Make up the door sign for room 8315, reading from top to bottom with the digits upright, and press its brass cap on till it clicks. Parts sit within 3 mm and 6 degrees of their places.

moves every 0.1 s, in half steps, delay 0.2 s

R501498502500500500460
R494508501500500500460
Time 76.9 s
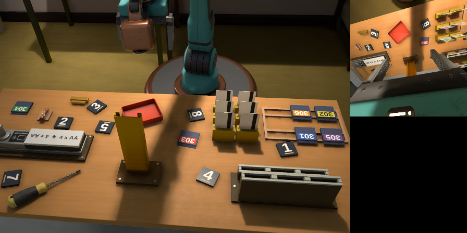C546 R475625438500600500600500491110

R480524501500500500460
R460550501500502500500
R442572501
R429590499500504500500
R425598499500506500500
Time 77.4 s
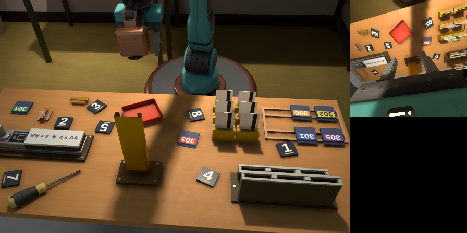C546 R470631438500600500600500490062

R422600498498508501500
R423600500498506501500
R422598498498506501500
R422598498501506502500
R425600499501506502500
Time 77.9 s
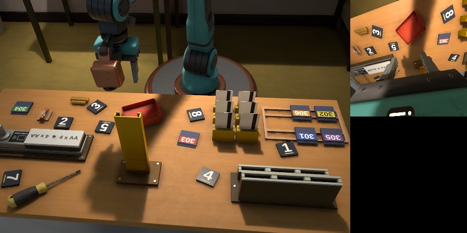C546 R451656437501600500599499485062

R426602501501506502500
R434602499498506501500
R443598498498506501500
R459584499
R478564500
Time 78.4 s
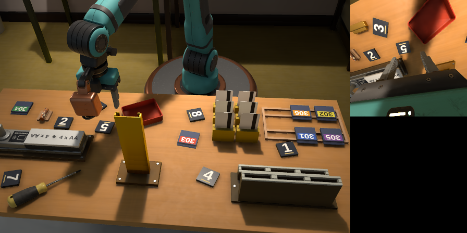C546 R435679436501600500598499481062

R492540502
R499522503
R501510502
hold
hold
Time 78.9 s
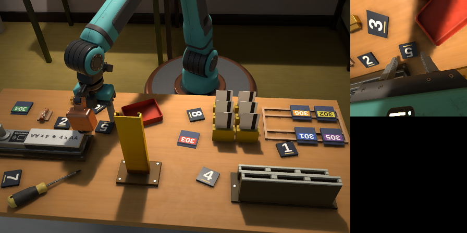C546 R431689436500600500598500480062

hold
hold
hold
R502496504
R504494503
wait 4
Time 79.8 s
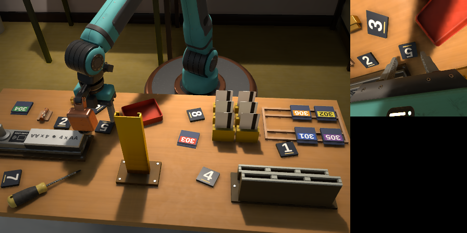C546 R432689436500600500598500480062

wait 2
R501512502
R501528502501502502500
R501542502
R501544502
R502536504
R501526502
R503512501
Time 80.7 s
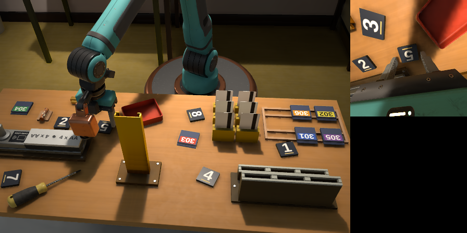C546 R432697436500600501598500479062

R503506501
hold
R501500502500500500479
R501498502
hold
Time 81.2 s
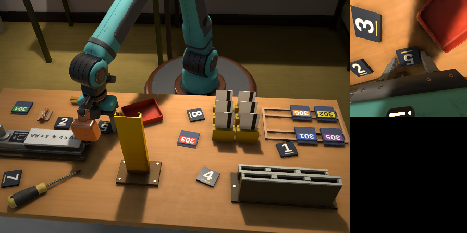C546 R432700436500600500598500479062

hold
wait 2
R502476499494500501500
R503454496488498499500
R507438492477496494500
R511436487468492487500
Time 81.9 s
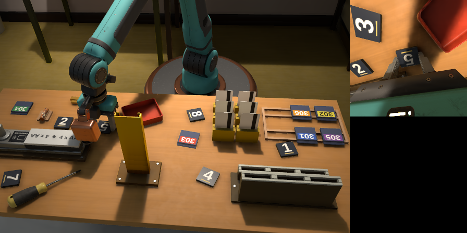C546 R432698436500600499598500479051

R513440482462490484500
R517442480459490483500
R517444477456490485500
R519444476457490487500
R519442476456490489500
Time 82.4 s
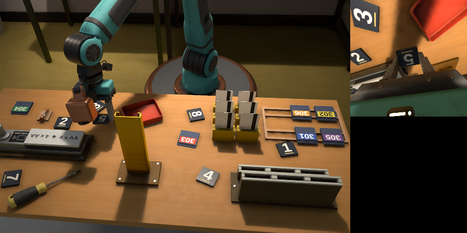C546 R433686433509597477598488486051

R520442474455490492500
R520442474453492493500
R519442472454494495500
R521440471453494497500
R523438470454496499500
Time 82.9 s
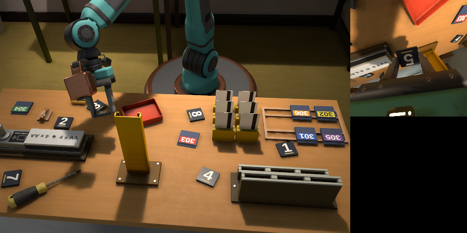C546 R438674427519582447597477500051

R523438470454498502500
R523436470454500504500
R524434467454502506500
R524432467454504506500
R524430467455506508500
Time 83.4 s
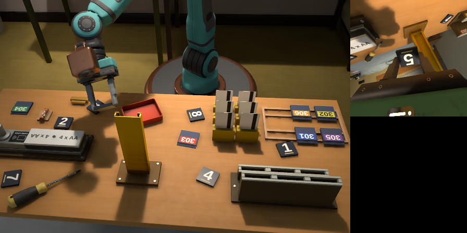C546 R442659419521556420597480511051

R524430469457508509500
R525430466460510510500
R525432466460514510500
R527432465464514510500
R527434465467516510500
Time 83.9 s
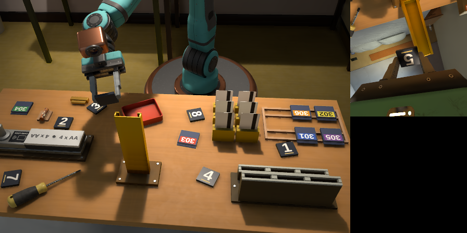C546 R447644411513528405599491511051

R528436463471516509500
R530444462474518507500
R533452460479518507500
R538460455483516507500
R540474452488514504500
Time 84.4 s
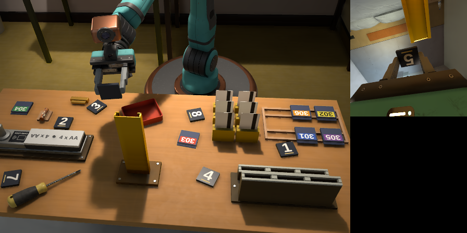C546 R453631402499506400600499499051

R542490451492512502500
R537504458497508499500
R531512468
R518514482
R510514493502500499500
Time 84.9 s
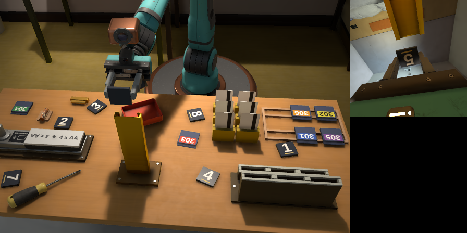C546 R462628392489499401599501489051

hold
hold
R501498502
hold
hold
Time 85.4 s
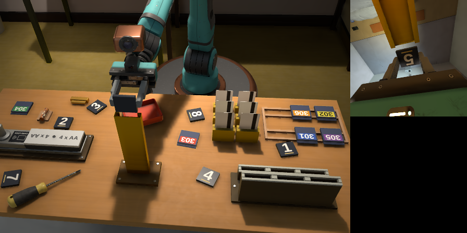C546 R463631390489500401599500489051

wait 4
R501504502
R503510501
R503518501
R501518502
R501520502498498501500
R501518502
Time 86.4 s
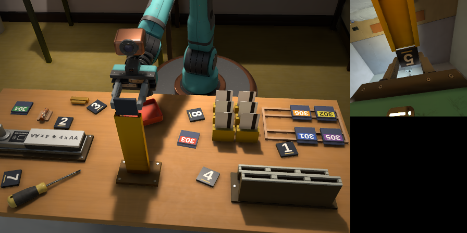C546 R463634390489500401599500489051

R501512502
hold
hold
hold
R501498502500500500511
hold
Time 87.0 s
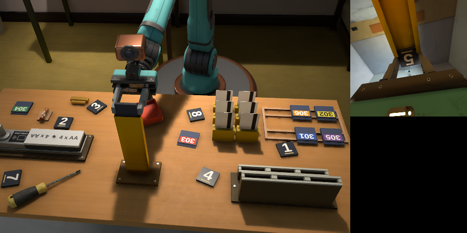C546 R463636390490499400600500490051

hold
hold
R505496513
R511494535
R531494554503494496500
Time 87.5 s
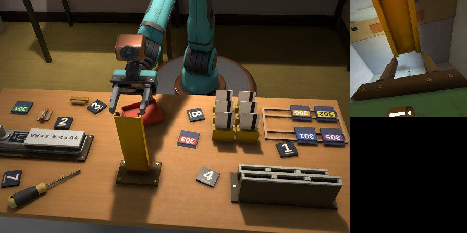C546 R463637390490500400600500490062

R560500563504482491500
R587510554509472486500
R605518540512464485500
R611524526518462484500
R610528517523462483500
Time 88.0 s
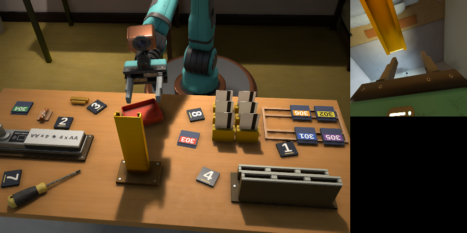C546 R477638401504504400600494504062

R612530511526464484500
R611530509528464485500
R611528509532466488500
R608528509534466491500
R607530510537470492500
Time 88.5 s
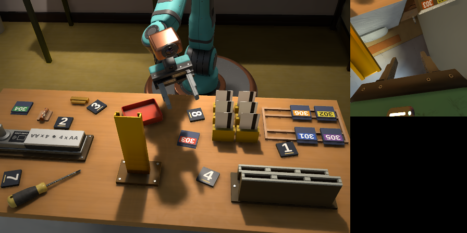C546 R499644404530519406595480526062

R605532510538472496500
R606530512540474499500
R606532512542478503500
R606532512543480505500
R604532513543484509500
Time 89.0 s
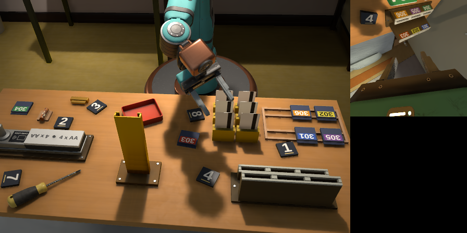C546 R523651406549542424587467538062

R601530512541488514500
R600530513541492517500
R599532511538496521500
R596532511535498524500
R592536513533502528500
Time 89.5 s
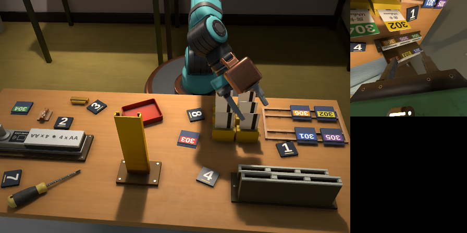C546 R548660408549570449587463533062

R587542511530506532500
R580550510525510534500
R572560508521514536500
R556570507520516537500
R539578506515518537500
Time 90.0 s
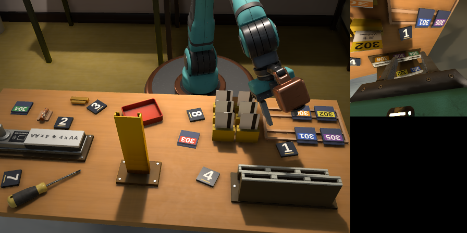C546 R566669410530588464595477523062

R521574505512516532500
R509564504509512522500
R500546504507506512500
R497530504505502506500
R497516504
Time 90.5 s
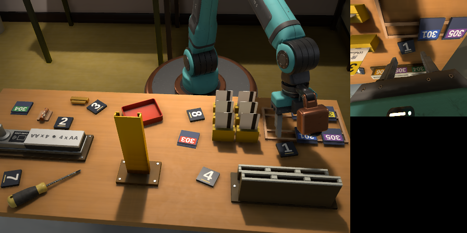C546 R573686410504596473599499511062

hold
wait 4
R496498502
hold
hold
R496496502
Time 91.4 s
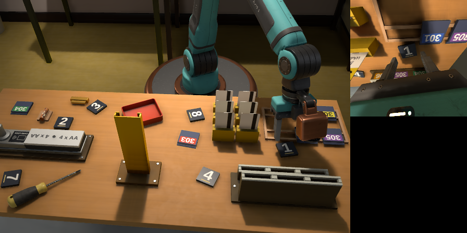C546 R573689411502597474599501510062

hold
hold
hold
R498512496
R498526492500498500500
R499540489
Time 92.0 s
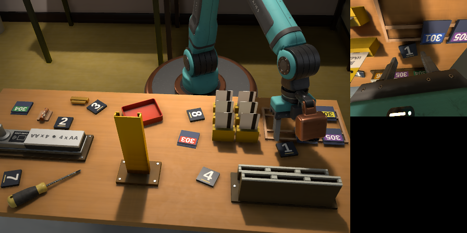C546 R572689411502597474599500510062

R499540489
R498532492499498498500
R499524494
R499512498
R500506500
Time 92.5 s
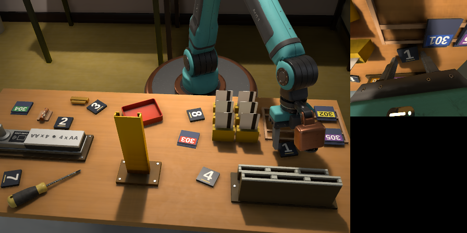C546 R572697408503597475599500511062

R498500501
hold
R498496501500500500479
hold
hold
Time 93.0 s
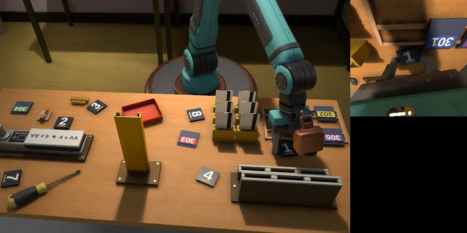C546 R572699408503597474599500512062

hold
hold
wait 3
R499474503499502498500
R499450503499506494500
R501428502499516485500
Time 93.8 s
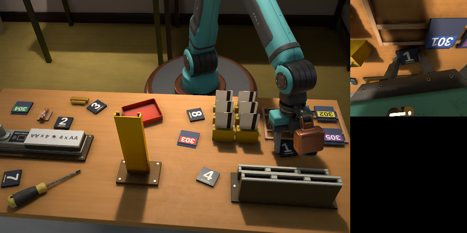C546 R572698408503597474599500512051

R503424501500524475500
R503426501502530470500
R500426500500532466500
R497428499500534466500
R490430498500534466500
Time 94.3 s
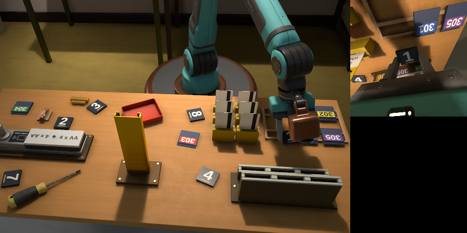C546 R573682408516595473598482494051

R487430498500532466500
R480432497498532467500
R475436495498532467500
R468438494498534467500
R461442494500534466500
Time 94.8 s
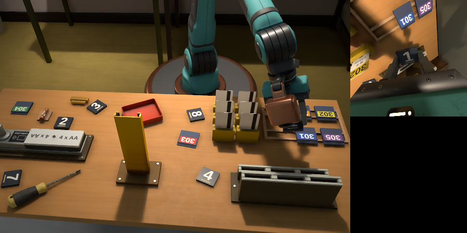C546 R571669407531589467587460472051

R456446494501532468500
R452450494501532468500
R449456493499532469500
R445460490498534467500
R443464491498534467500
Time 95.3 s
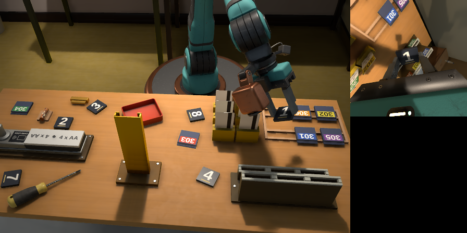C546 R562657405543580458564440452051

R439470491500532466500
R438472490500532466500
R436472491500532466500
R439472491499534469500
R436472491499534469500
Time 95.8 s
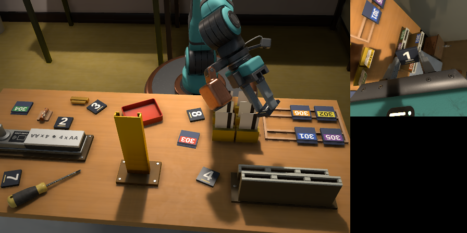C546 R549650402550568446532427439051

R436472491499534469500
R435472489500532466500
R436472491500532466500
R436472491500534466500
R435472491499534469500
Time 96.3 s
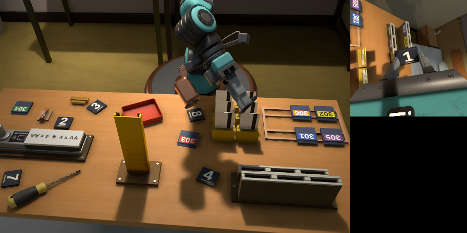C546 R534645400550555433496424435051

R435472491499534469500
R434472490499534469500
R435474491500534466500
R435472491500534466500
R435472491498532467500
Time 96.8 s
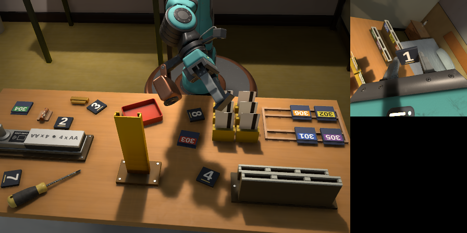C546 R519639397544542421461430441051

R434472490499532469500
R432474491499534469500
R433474492500534466500
R431474493500534466500
R431476493500534466500
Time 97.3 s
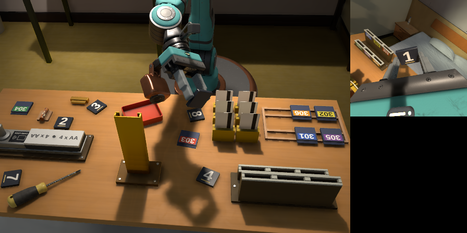C546 R503633395530532410428446457051

R431476493499534469500
R431478493499534469500
R431478493499532469500
R430480492500532466500
R428482492500534466500
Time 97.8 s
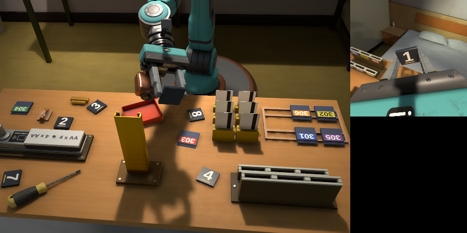C546 R487628393513526404408468478051

R429486494500534466500
R429492494499534469500
R429498494500532470500
R436506495500524478500
R446512497499516485500
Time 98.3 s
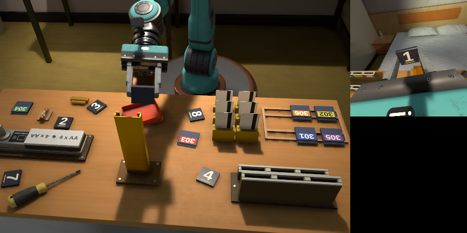C546 R471626391495525403400493503051

R466514500
R484512499501504497500
R496506502
R501502502
hold
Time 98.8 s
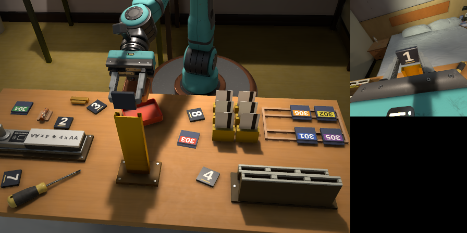C546 R463629390490526404401500510051

hold
hold
hold
hold
R504498503
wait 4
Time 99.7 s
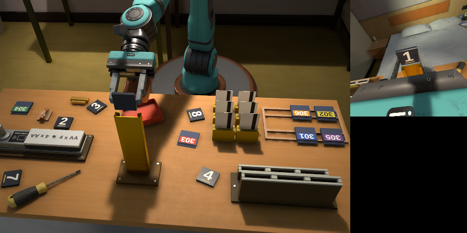C546 R463630390490526404401500510051

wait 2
R502512504
R502526504
R502532504502500499500
R501526502
R501518502
R501514502
hold
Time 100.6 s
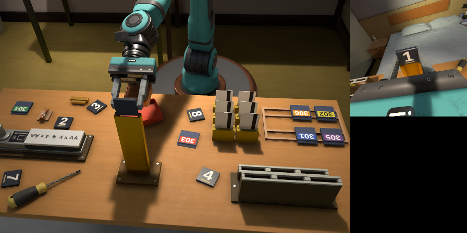C546 R463635391490527404401500510051

hold
hold
R501498502500500500511
hold
hold
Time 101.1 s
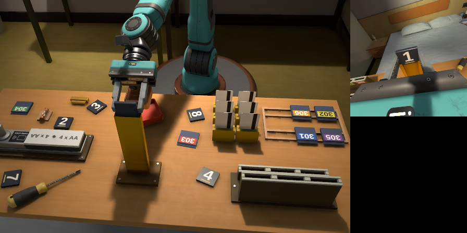C546 R463637391490527404401500510051

hold
R503496505
R503496523499500503500
R500496547500500504500
R490504575503492514500
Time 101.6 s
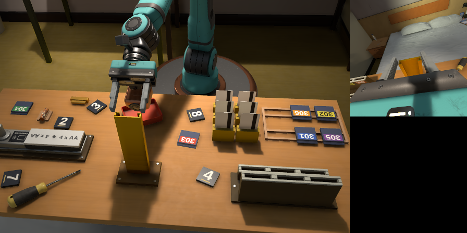C546 R464637391490527404401500510062

R477514593508484523500
R462534599514476531500
R453544595519474533500
R446552587525474530500
R443556582528474528500
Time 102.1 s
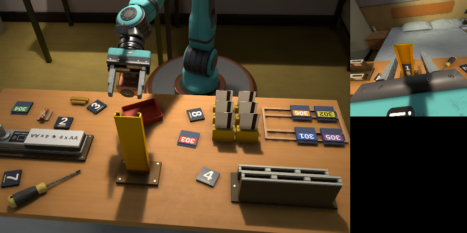C546 R459640408495531405401485500062

R442558578531474524500
R441558576533474524500
R440558575534476521500
R442556574535476520500
R443554573538478516500
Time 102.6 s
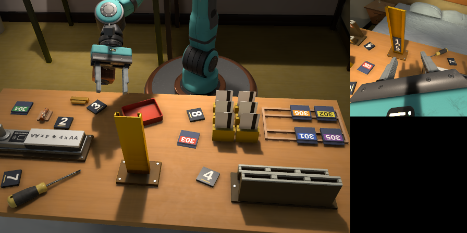C546 R446653426506551414409468474062

R445554572540478515500
R446552569541478513500
R448552568540478511500
R451550566541478510500
R451548566542480507500
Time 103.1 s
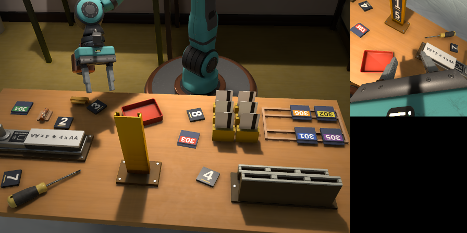C546 R434666442512574434420469450062

R456550562544480506500
R456550559543482505500
R463554554543482505500
R467554549539484502500
R477550534531488499500
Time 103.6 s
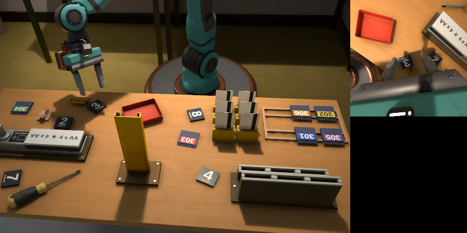C546 R422679458517593466431487429062

R485544524521492498500
R495532512512498498500
R500520504505500497500
R503510501
hold
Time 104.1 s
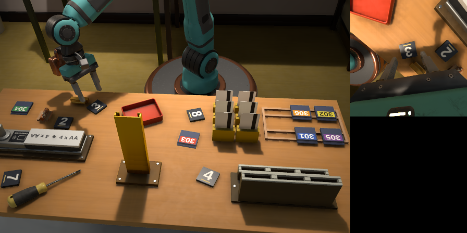C546 R419688463519597483435500424062

hold
hold
R505510497500498500500
R509526495
R512538493
R512540493501498502500
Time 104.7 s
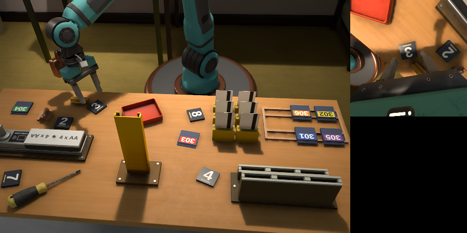C546 R419690463520596483435500424062

R509532495
R507524496
R504514500
R503506501
hold
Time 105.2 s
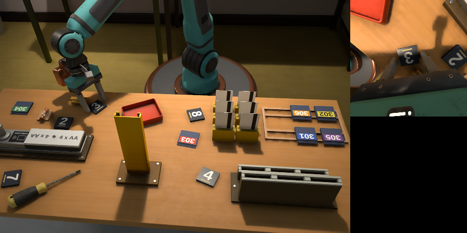C546 R421698461520597484436500423062

hold
R503498501500500500479
hold
hold
hold
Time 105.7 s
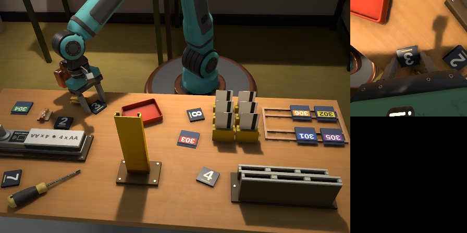C546 R421699461520597484436500423051

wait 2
R502476499495498503500
R501456497489496506500
R504438491481488510500
R506438486473480512500
R511442478469474514500
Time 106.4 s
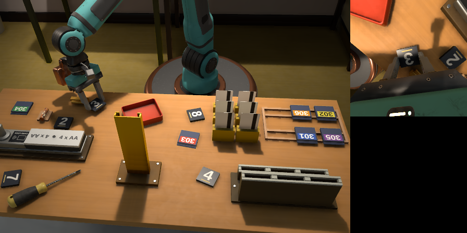C546 R421693460518596479439494421051

R513446477467472515500
R516450474468472517500
R516452474469472518500
R516452471470472520500
R518452470470470520500
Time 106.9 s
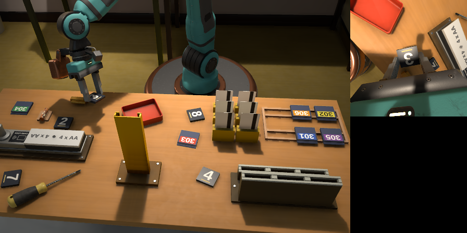C546 R424682455513591460459468415051

R520454469471470522500
R522456468471472522500
R523456466472474524500
R524458465473474526500
R523456463474474527500
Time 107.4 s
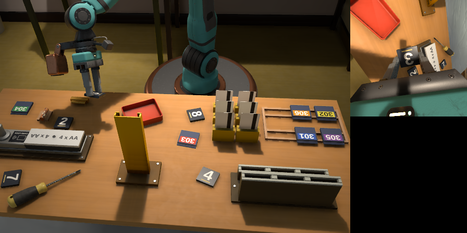C546 R427673448510583445483446417051

R526456464474474527500
R523456463474474527500
R525458462475474529500
R525458462476476531500
R528456463476478531500
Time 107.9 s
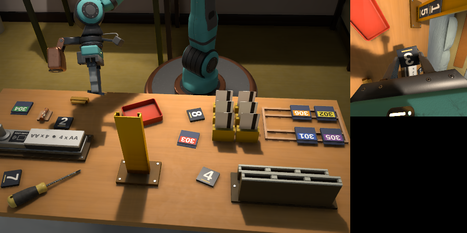C546 R432664439506572431512431429051

R526454464476478533500
R527454461476478533500
R527456461477480534500
R527456461477482534500
R527454461478482536500
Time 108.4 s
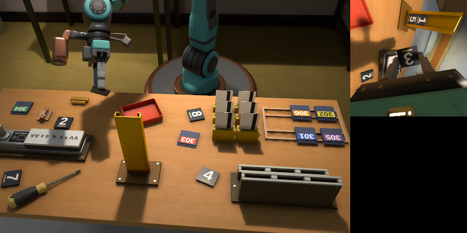C546 R438655430503560420542427447051

R527452461479482538500
R529452460479484538500
R529452460480486540500
R531452459480486540500
R530452457483488541500
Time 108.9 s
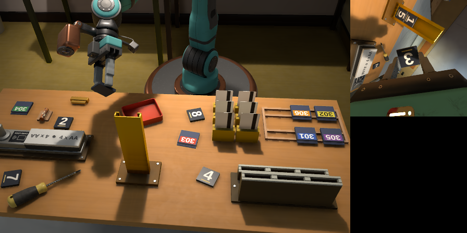C546 R443645421499546411569436465051

R531452456483488541500
R532452454486490541500
R534454453487490543500
R537456449487492543500
R538460448489492544500
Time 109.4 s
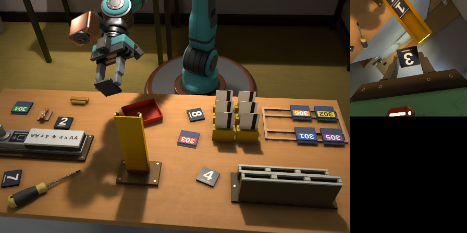C546 R451634409494533406590461480051

R541466445491492543500
R544476441495492543500
R543490439498492539500
R538502448500494530500
R530510462502496517500
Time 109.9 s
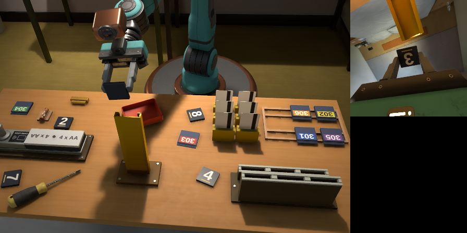C546 R459628398490526404599490487051

R518516479
R509512491501498502500
R504506500
hold
hold
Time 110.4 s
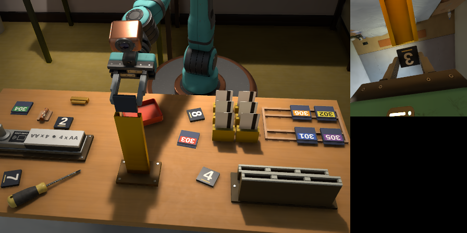C546 R464631391490525404599500489051

R501498502
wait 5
R501504502502500499500
R501510502
R501516502
R501518502
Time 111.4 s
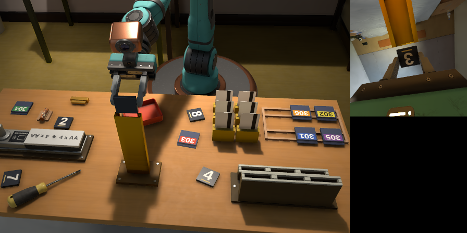C546 R464632391490526404599500490051

R501518502
R501518502
R499514503
hold
R501500502
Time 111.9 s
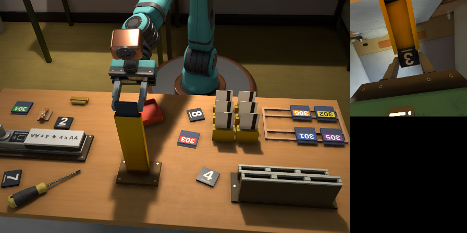C546 R464636391490526404599500490051

hold
hold
R501496502500500500511
hold
hold
hold
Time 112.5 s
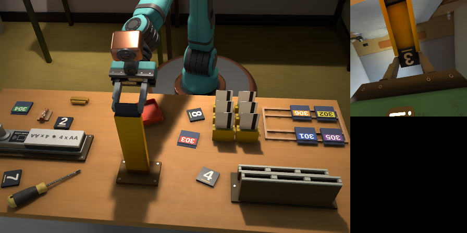C546 R463637390490526404599500490052

R503498514
R506496533501500497500
R514498553502498490500
R525504566503496476500
R533516566506494465500
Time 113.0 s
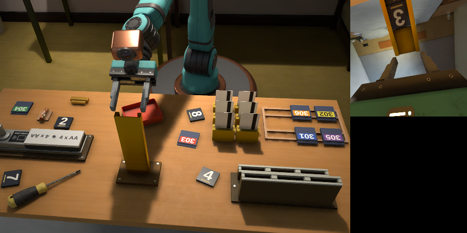C546 R464637392490527404599499490062

R538524559510492459500
R539528552513492457500
R539530548517494459500
R540532547520496460500
R541534544523496463500
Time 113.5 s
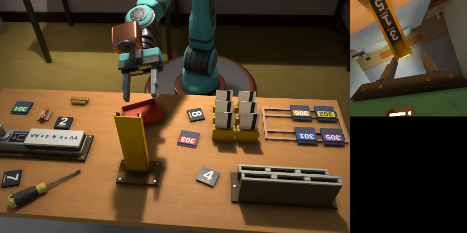C546 R471641406502533405597475493062

R540534542525498462500
R538536539529498465500
R538536539532502465500
R537536537533502469500
R537536537534506471500
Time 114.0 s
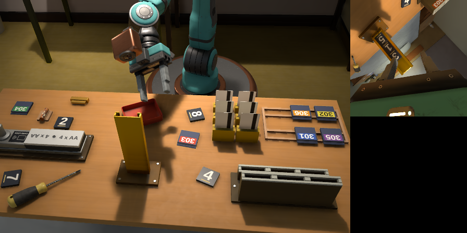C546 R480649416517548414584447487062

R535536536535506472500
R535536536537510476500
R533534537538510478500
R535534536540512481500
R533534537541514483500
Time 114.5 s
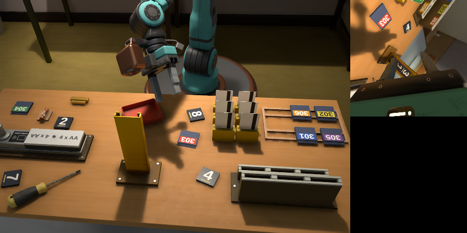C546 R488658424525565428570436467062

R533534537540516486500
R531532538539518488500
R530532536539520493500
R528532535540520495500
R528534535539522497500
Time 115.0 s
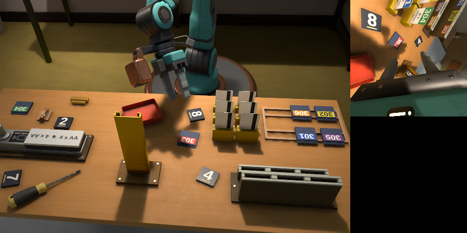C546 R496666432527581447556443441062

R526534536538524500500
R525534534539524505500
R524532533538526507500
R521534532535526511500
R521534532534526514500
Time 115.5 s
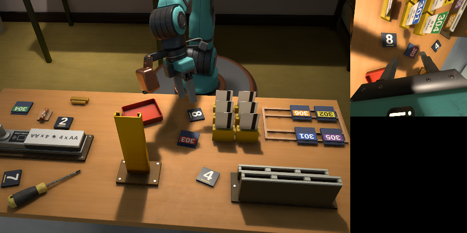C546 R501674439519593469543464417062

R518536531531526516500
R517538527530524518500
R513540525526520516500
R510538519520514512500
R507534512514508506500
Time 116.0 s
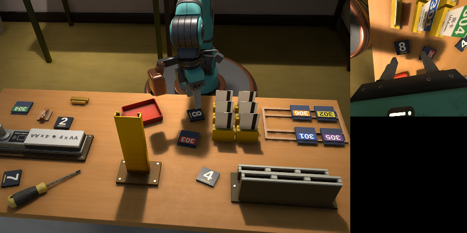C546 R505682445506599489528488405062

R504524507
R502514504504500500500
hold
hold
hold
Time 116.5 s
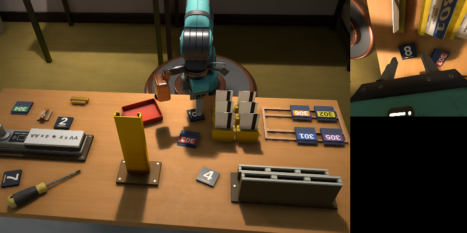C546 R507689448500600500522500402062

R501512502
R502528504
R504542503
R504542503500502500500
R502534504
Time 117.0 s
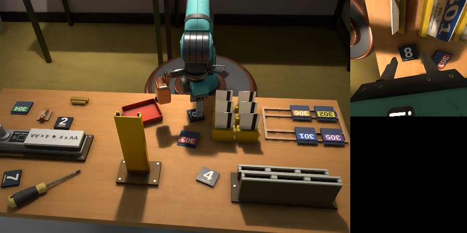C546 R507693448500600500522500403062

R499524503
R499514503
R501508502
hold
hold
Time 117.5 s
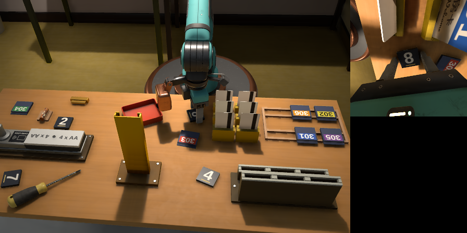C546 R507700448500600500522500402062

hold
R498498501500500500479
hold
hold
R501498502
hold
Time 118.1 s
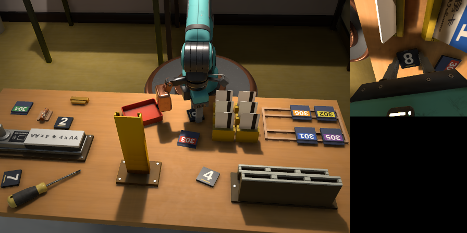C546 R507700448500600500522500402051

hold
R500476500495500498500
R500456496488504495500
R498440492482510487500
R498440488477516478500
R495442482475518470500
R494446480474520468500
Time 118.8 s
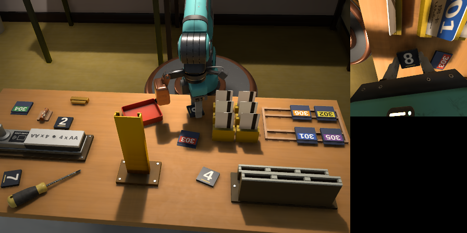C546 R507693447505600493518492402051

R492448477474522468500
R491450475475522470500
R488448473475524470500
R487450471475522470500
R484448470473524469500
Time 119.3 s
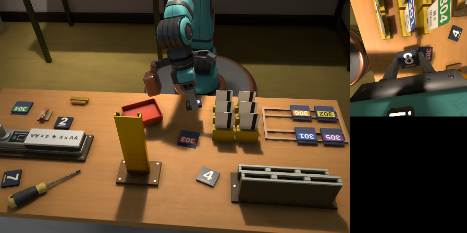C546 R505680441527591470495470405051

R484448470473524471500
R482448469473524471500
R481450467473524471500
R477450465473524471500
R474448464473524471500
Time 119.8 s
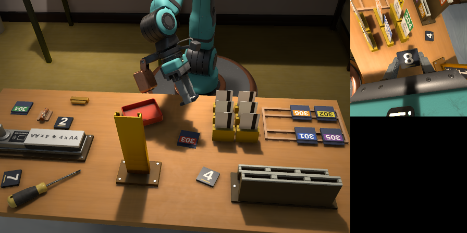C546 R502670434538577449472457414051

R474446464474526473500
R474446464474526473500
R474446464474526473500
R472446463474526473500
R469444462474526473500
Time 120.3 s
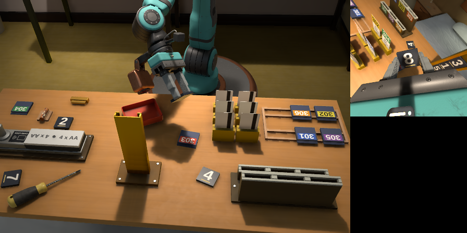C546 R496659426540556428447450432051

R469442462474528473500
R467442463474528473500
R466442461476528472500
R464442462476528472500
R463442460478528471500
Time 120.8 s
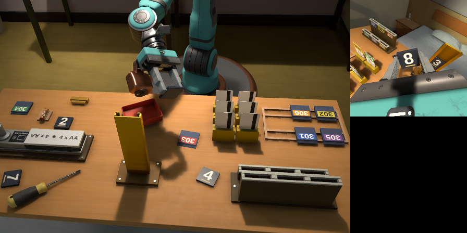C546 R488645416532530410422454457051

R461444460478530471500
R460444458480528470500
R459446456482528469500
R456450455482528469500
R455456453483530468500
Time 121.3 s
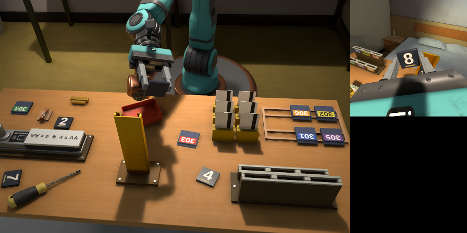C546 R479633406516510402406469482051

R452464451487530466500
R449476450490528467500
R448490448493524470500
R456506455497518477500
R467512468499512485500
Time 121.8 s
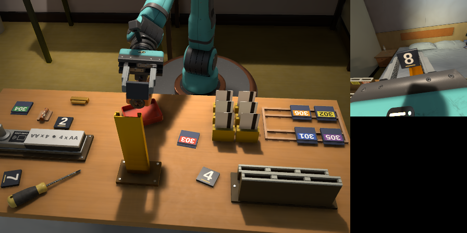C546 R469627396497499400400491503051

R482514482501506493500
R492512493
hold
hold
hold
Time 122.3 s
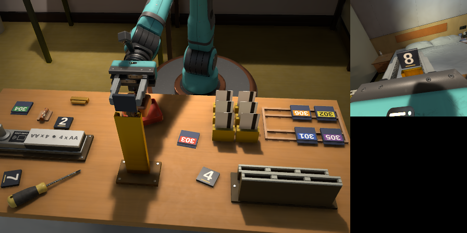C546 R463630390490500401401500510051

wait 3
R502506504501500502500
R502516504
R502522504
R501522502
R501522502
R501520502
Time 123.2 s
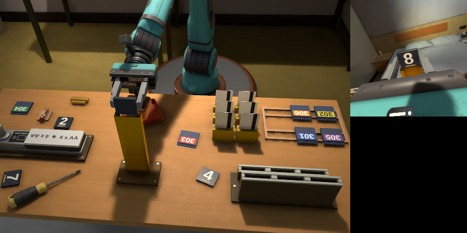C546 R463632390490500401401499510051

R501514502
hold
hold
hold
R501498502500500500524
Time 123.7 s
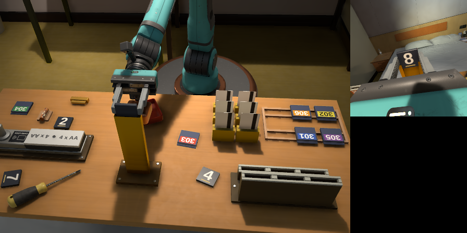C546 R463637390490500401401499510051

hold
hold
hold
R503496505
R504496525
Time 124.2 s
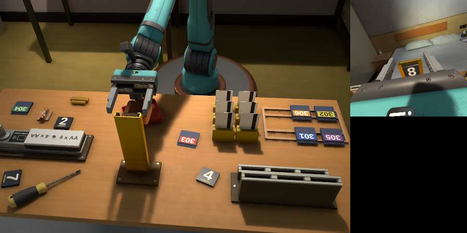C546 R463637390490500401401499510075

R505494549501500502500
R504492577502494504500
R500494595503490505500
R492504601507486505500
R481512601512486505500
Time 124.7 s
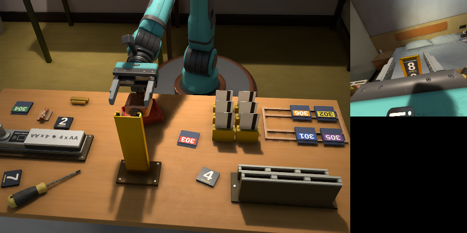C546 R464636401492501400400498508075

R471522595516486505500
R461530588520488503500
R451536582523492501500
R442540575527494499500
R438546571530496500500
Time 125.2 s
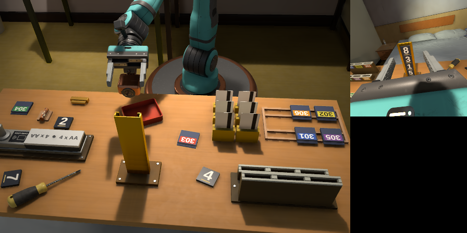C546 R457641422502513401400495497075

R435548566531496499500
R432550565535498498500
R430550564538500496500
R431552566541500497500
R431552566542502498500
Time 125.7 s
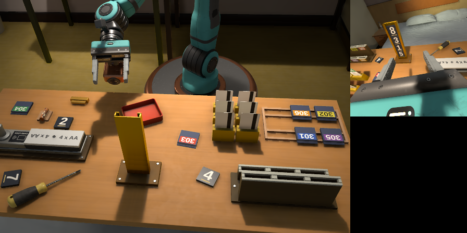C546 R442653437505537407400497493075

R431552566544504497500
R431550566546506496500
R431548566546508498500
R434548564546510498500
R436548563547512500500
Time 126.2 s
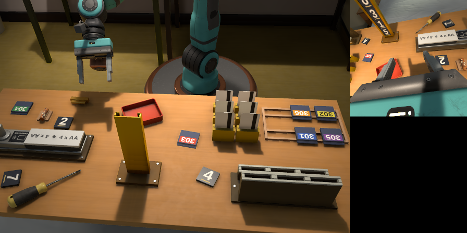C546 R428664451505563422400502496075

R439546561546512501500
R442546557547512503500
R444548557545514504500
R450552551545514504500
R457554547540512504500
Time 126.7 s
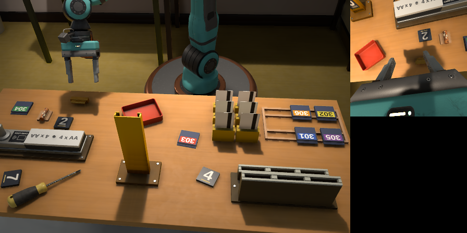C546 R414675465499586449400502505075

R468552535532508501500
R480546522521506498500
R492534511512502496500
R498522505
R501510502502500499500
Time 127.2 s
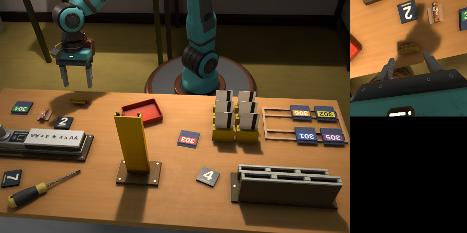C546 R406687474496596473401499513075

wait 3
R503496501
hold
R503496501
R503496501
hold
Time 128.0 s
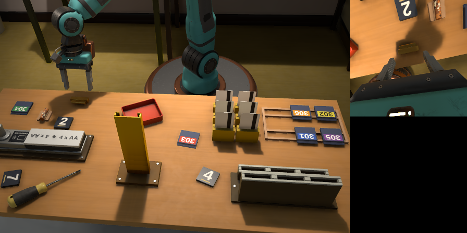C546 R405689474497597474401500513075

R503496501
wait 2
R501512497
R501526493
R501540488
R501540488
R501532493
R502524495
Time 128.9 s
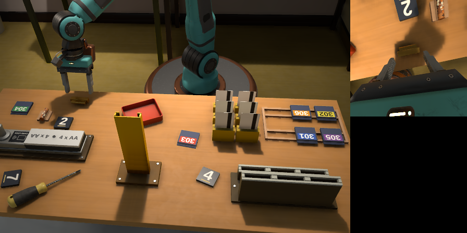C546 R405694472497597474401500513075

R501512497
R502506499
hold
R503498501500500500478
hold
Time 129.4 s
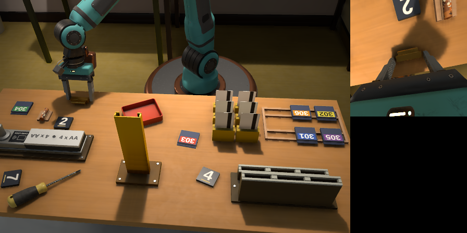C546 R405699471497597474401500513075

hold
hold
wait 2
R501474502497496504500
R500452500493492508500
R501434497485482515500
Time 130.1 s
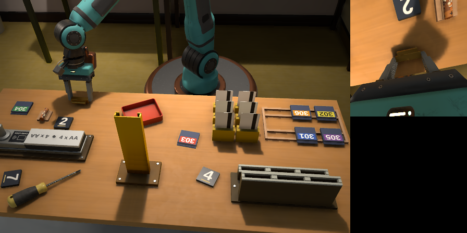C546 R405699471497597474401500513063

R503434492482474518500
R505436488480466522500
R508440485481464524500
R511444483483464523500
R513446482483464523500
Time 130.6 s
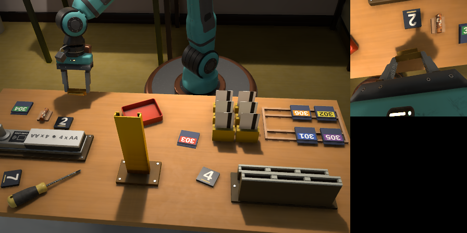C546 R405687469491593464400490499063

R516448478483464524500
R517450476484464526500
R520452474484464526500
R521454471485464528500
R524456469485464528500
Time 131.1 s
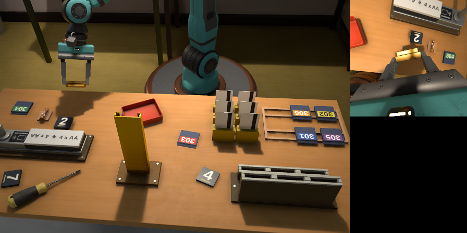C546 R408674464487585448410468471063

R526458468488464529500
R527462465488466529500
R529462465488466529500
R529464465486466530500
R530464462487466532500
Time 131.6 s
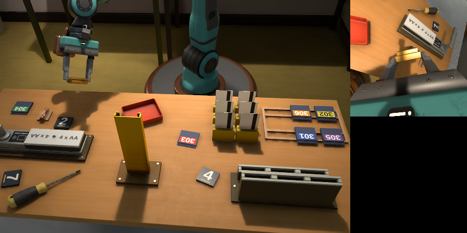C546 R413666457486577438428449453063

R531468461489466531500
R531468461490468532500
R531470461490468532500
R533468460489470535500
R533470460489470535500
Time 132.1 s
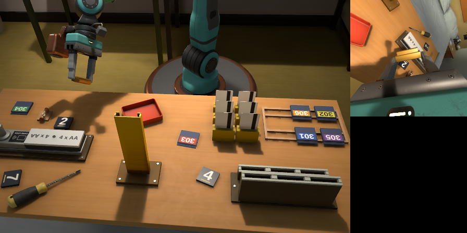C546 R420659447486567427460429443063

R533468460489470535500
R533468460489472535500
R533468460490472537500
R533468460490474537500
R533468460491474539500
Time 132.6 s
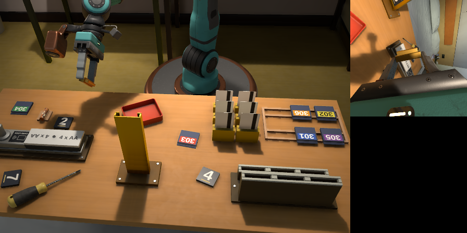C546 R426653439487558420491419442063

R533466460491476539500
R533466460491476539500
R535466459491476539500
R535468459489476540500
R535468459490478541500
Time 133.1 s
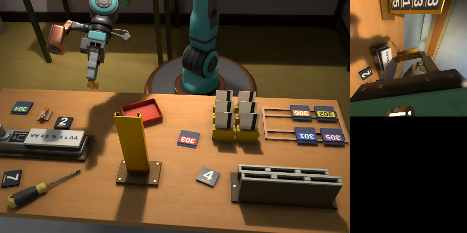C546 R433646429487549414527418449063

R535468459492480540500
R535466459493482542500
R536468456493482542500
R536468456494482544500
R536468456494482544500
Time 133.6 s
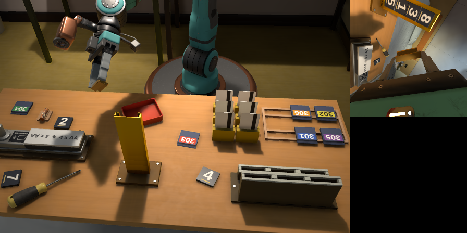C546 R441639418488539409562432462063

R538468455494482544500
R538470455494484544500
R539472454494484544500
R539474454495486543500
R540476452496486545500
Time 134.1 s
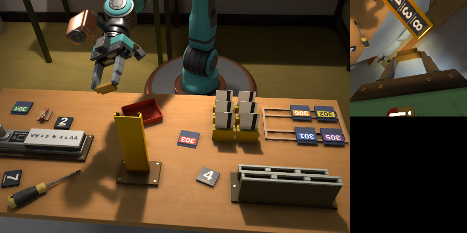C546 R449633408488531406586456475063

R542480451498486544500
R542486451498488544500
R542494451501488540500
R538502455501490531500
R532512463503492519500
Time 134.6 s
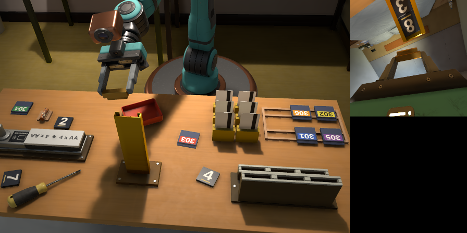C546 R457629397488526404598485484063

R522516477502494508500
R511512492
R504508498
R501502502
hold
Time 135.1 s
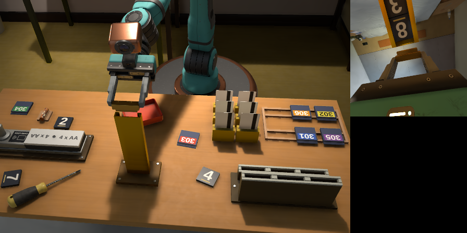C546 R463632390490526404599500490063

hold
hold
hold
hold
R499498503
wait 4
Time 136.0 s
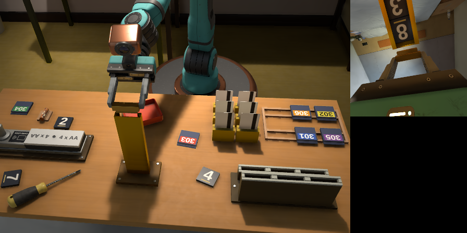C546 R463632390490526404599500490063

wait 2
R503502501
R503508501501500502500
R503514501
R501516502
R501516502
R501516502
R501518502
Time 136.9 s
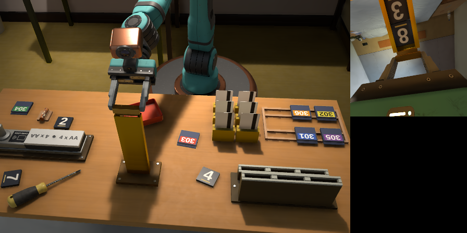C546 R463635390490526404599501490063

R501518502
R501520502
hold
hold
hold
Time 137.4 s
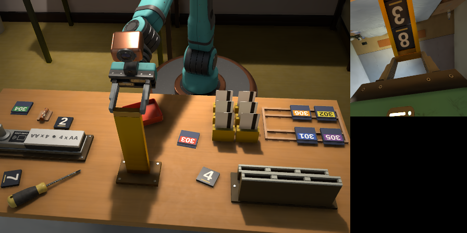C546 R463637390490524403599501490063

R501508502
R501502502
R501496502
R501494502
hold
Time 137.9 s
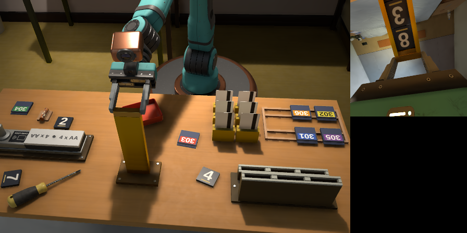C546 R463637390490525404599500490063

hold
hold
R501494502500500500517
hold
hold
R501498502
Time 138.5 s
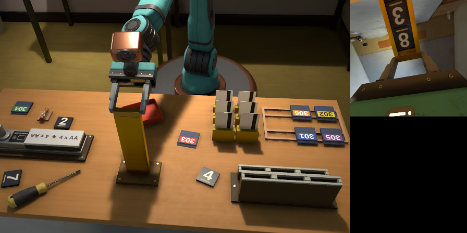C546 R463637390490526404599500490071

R502496508
R503492519
R505488540
R508484566
R510480587
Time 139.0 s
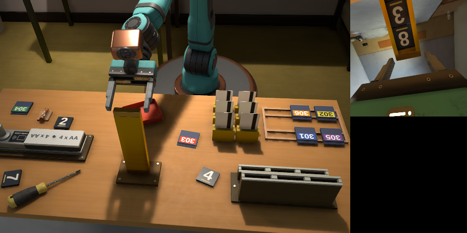C546 R464636392490526404599500490080

R511476603
R512480600
R511486589
R507492564
R502494535
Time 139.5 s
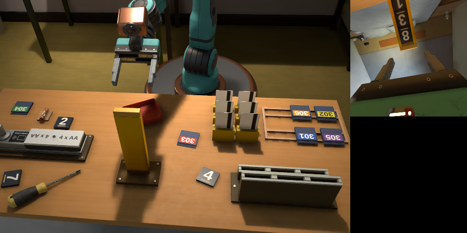C546 R466632411490526404599500490080

R502498512
hold
hold
hold
hold
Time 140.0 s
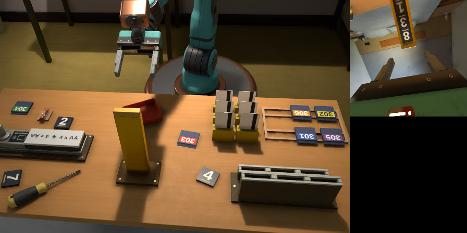C546 R466632417490526404599500490080

hold
hold
hold
hold
hold
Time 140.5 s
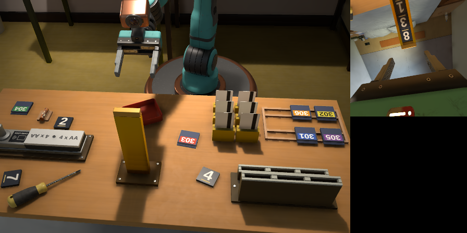C546 R466631417490526404599500490080

done
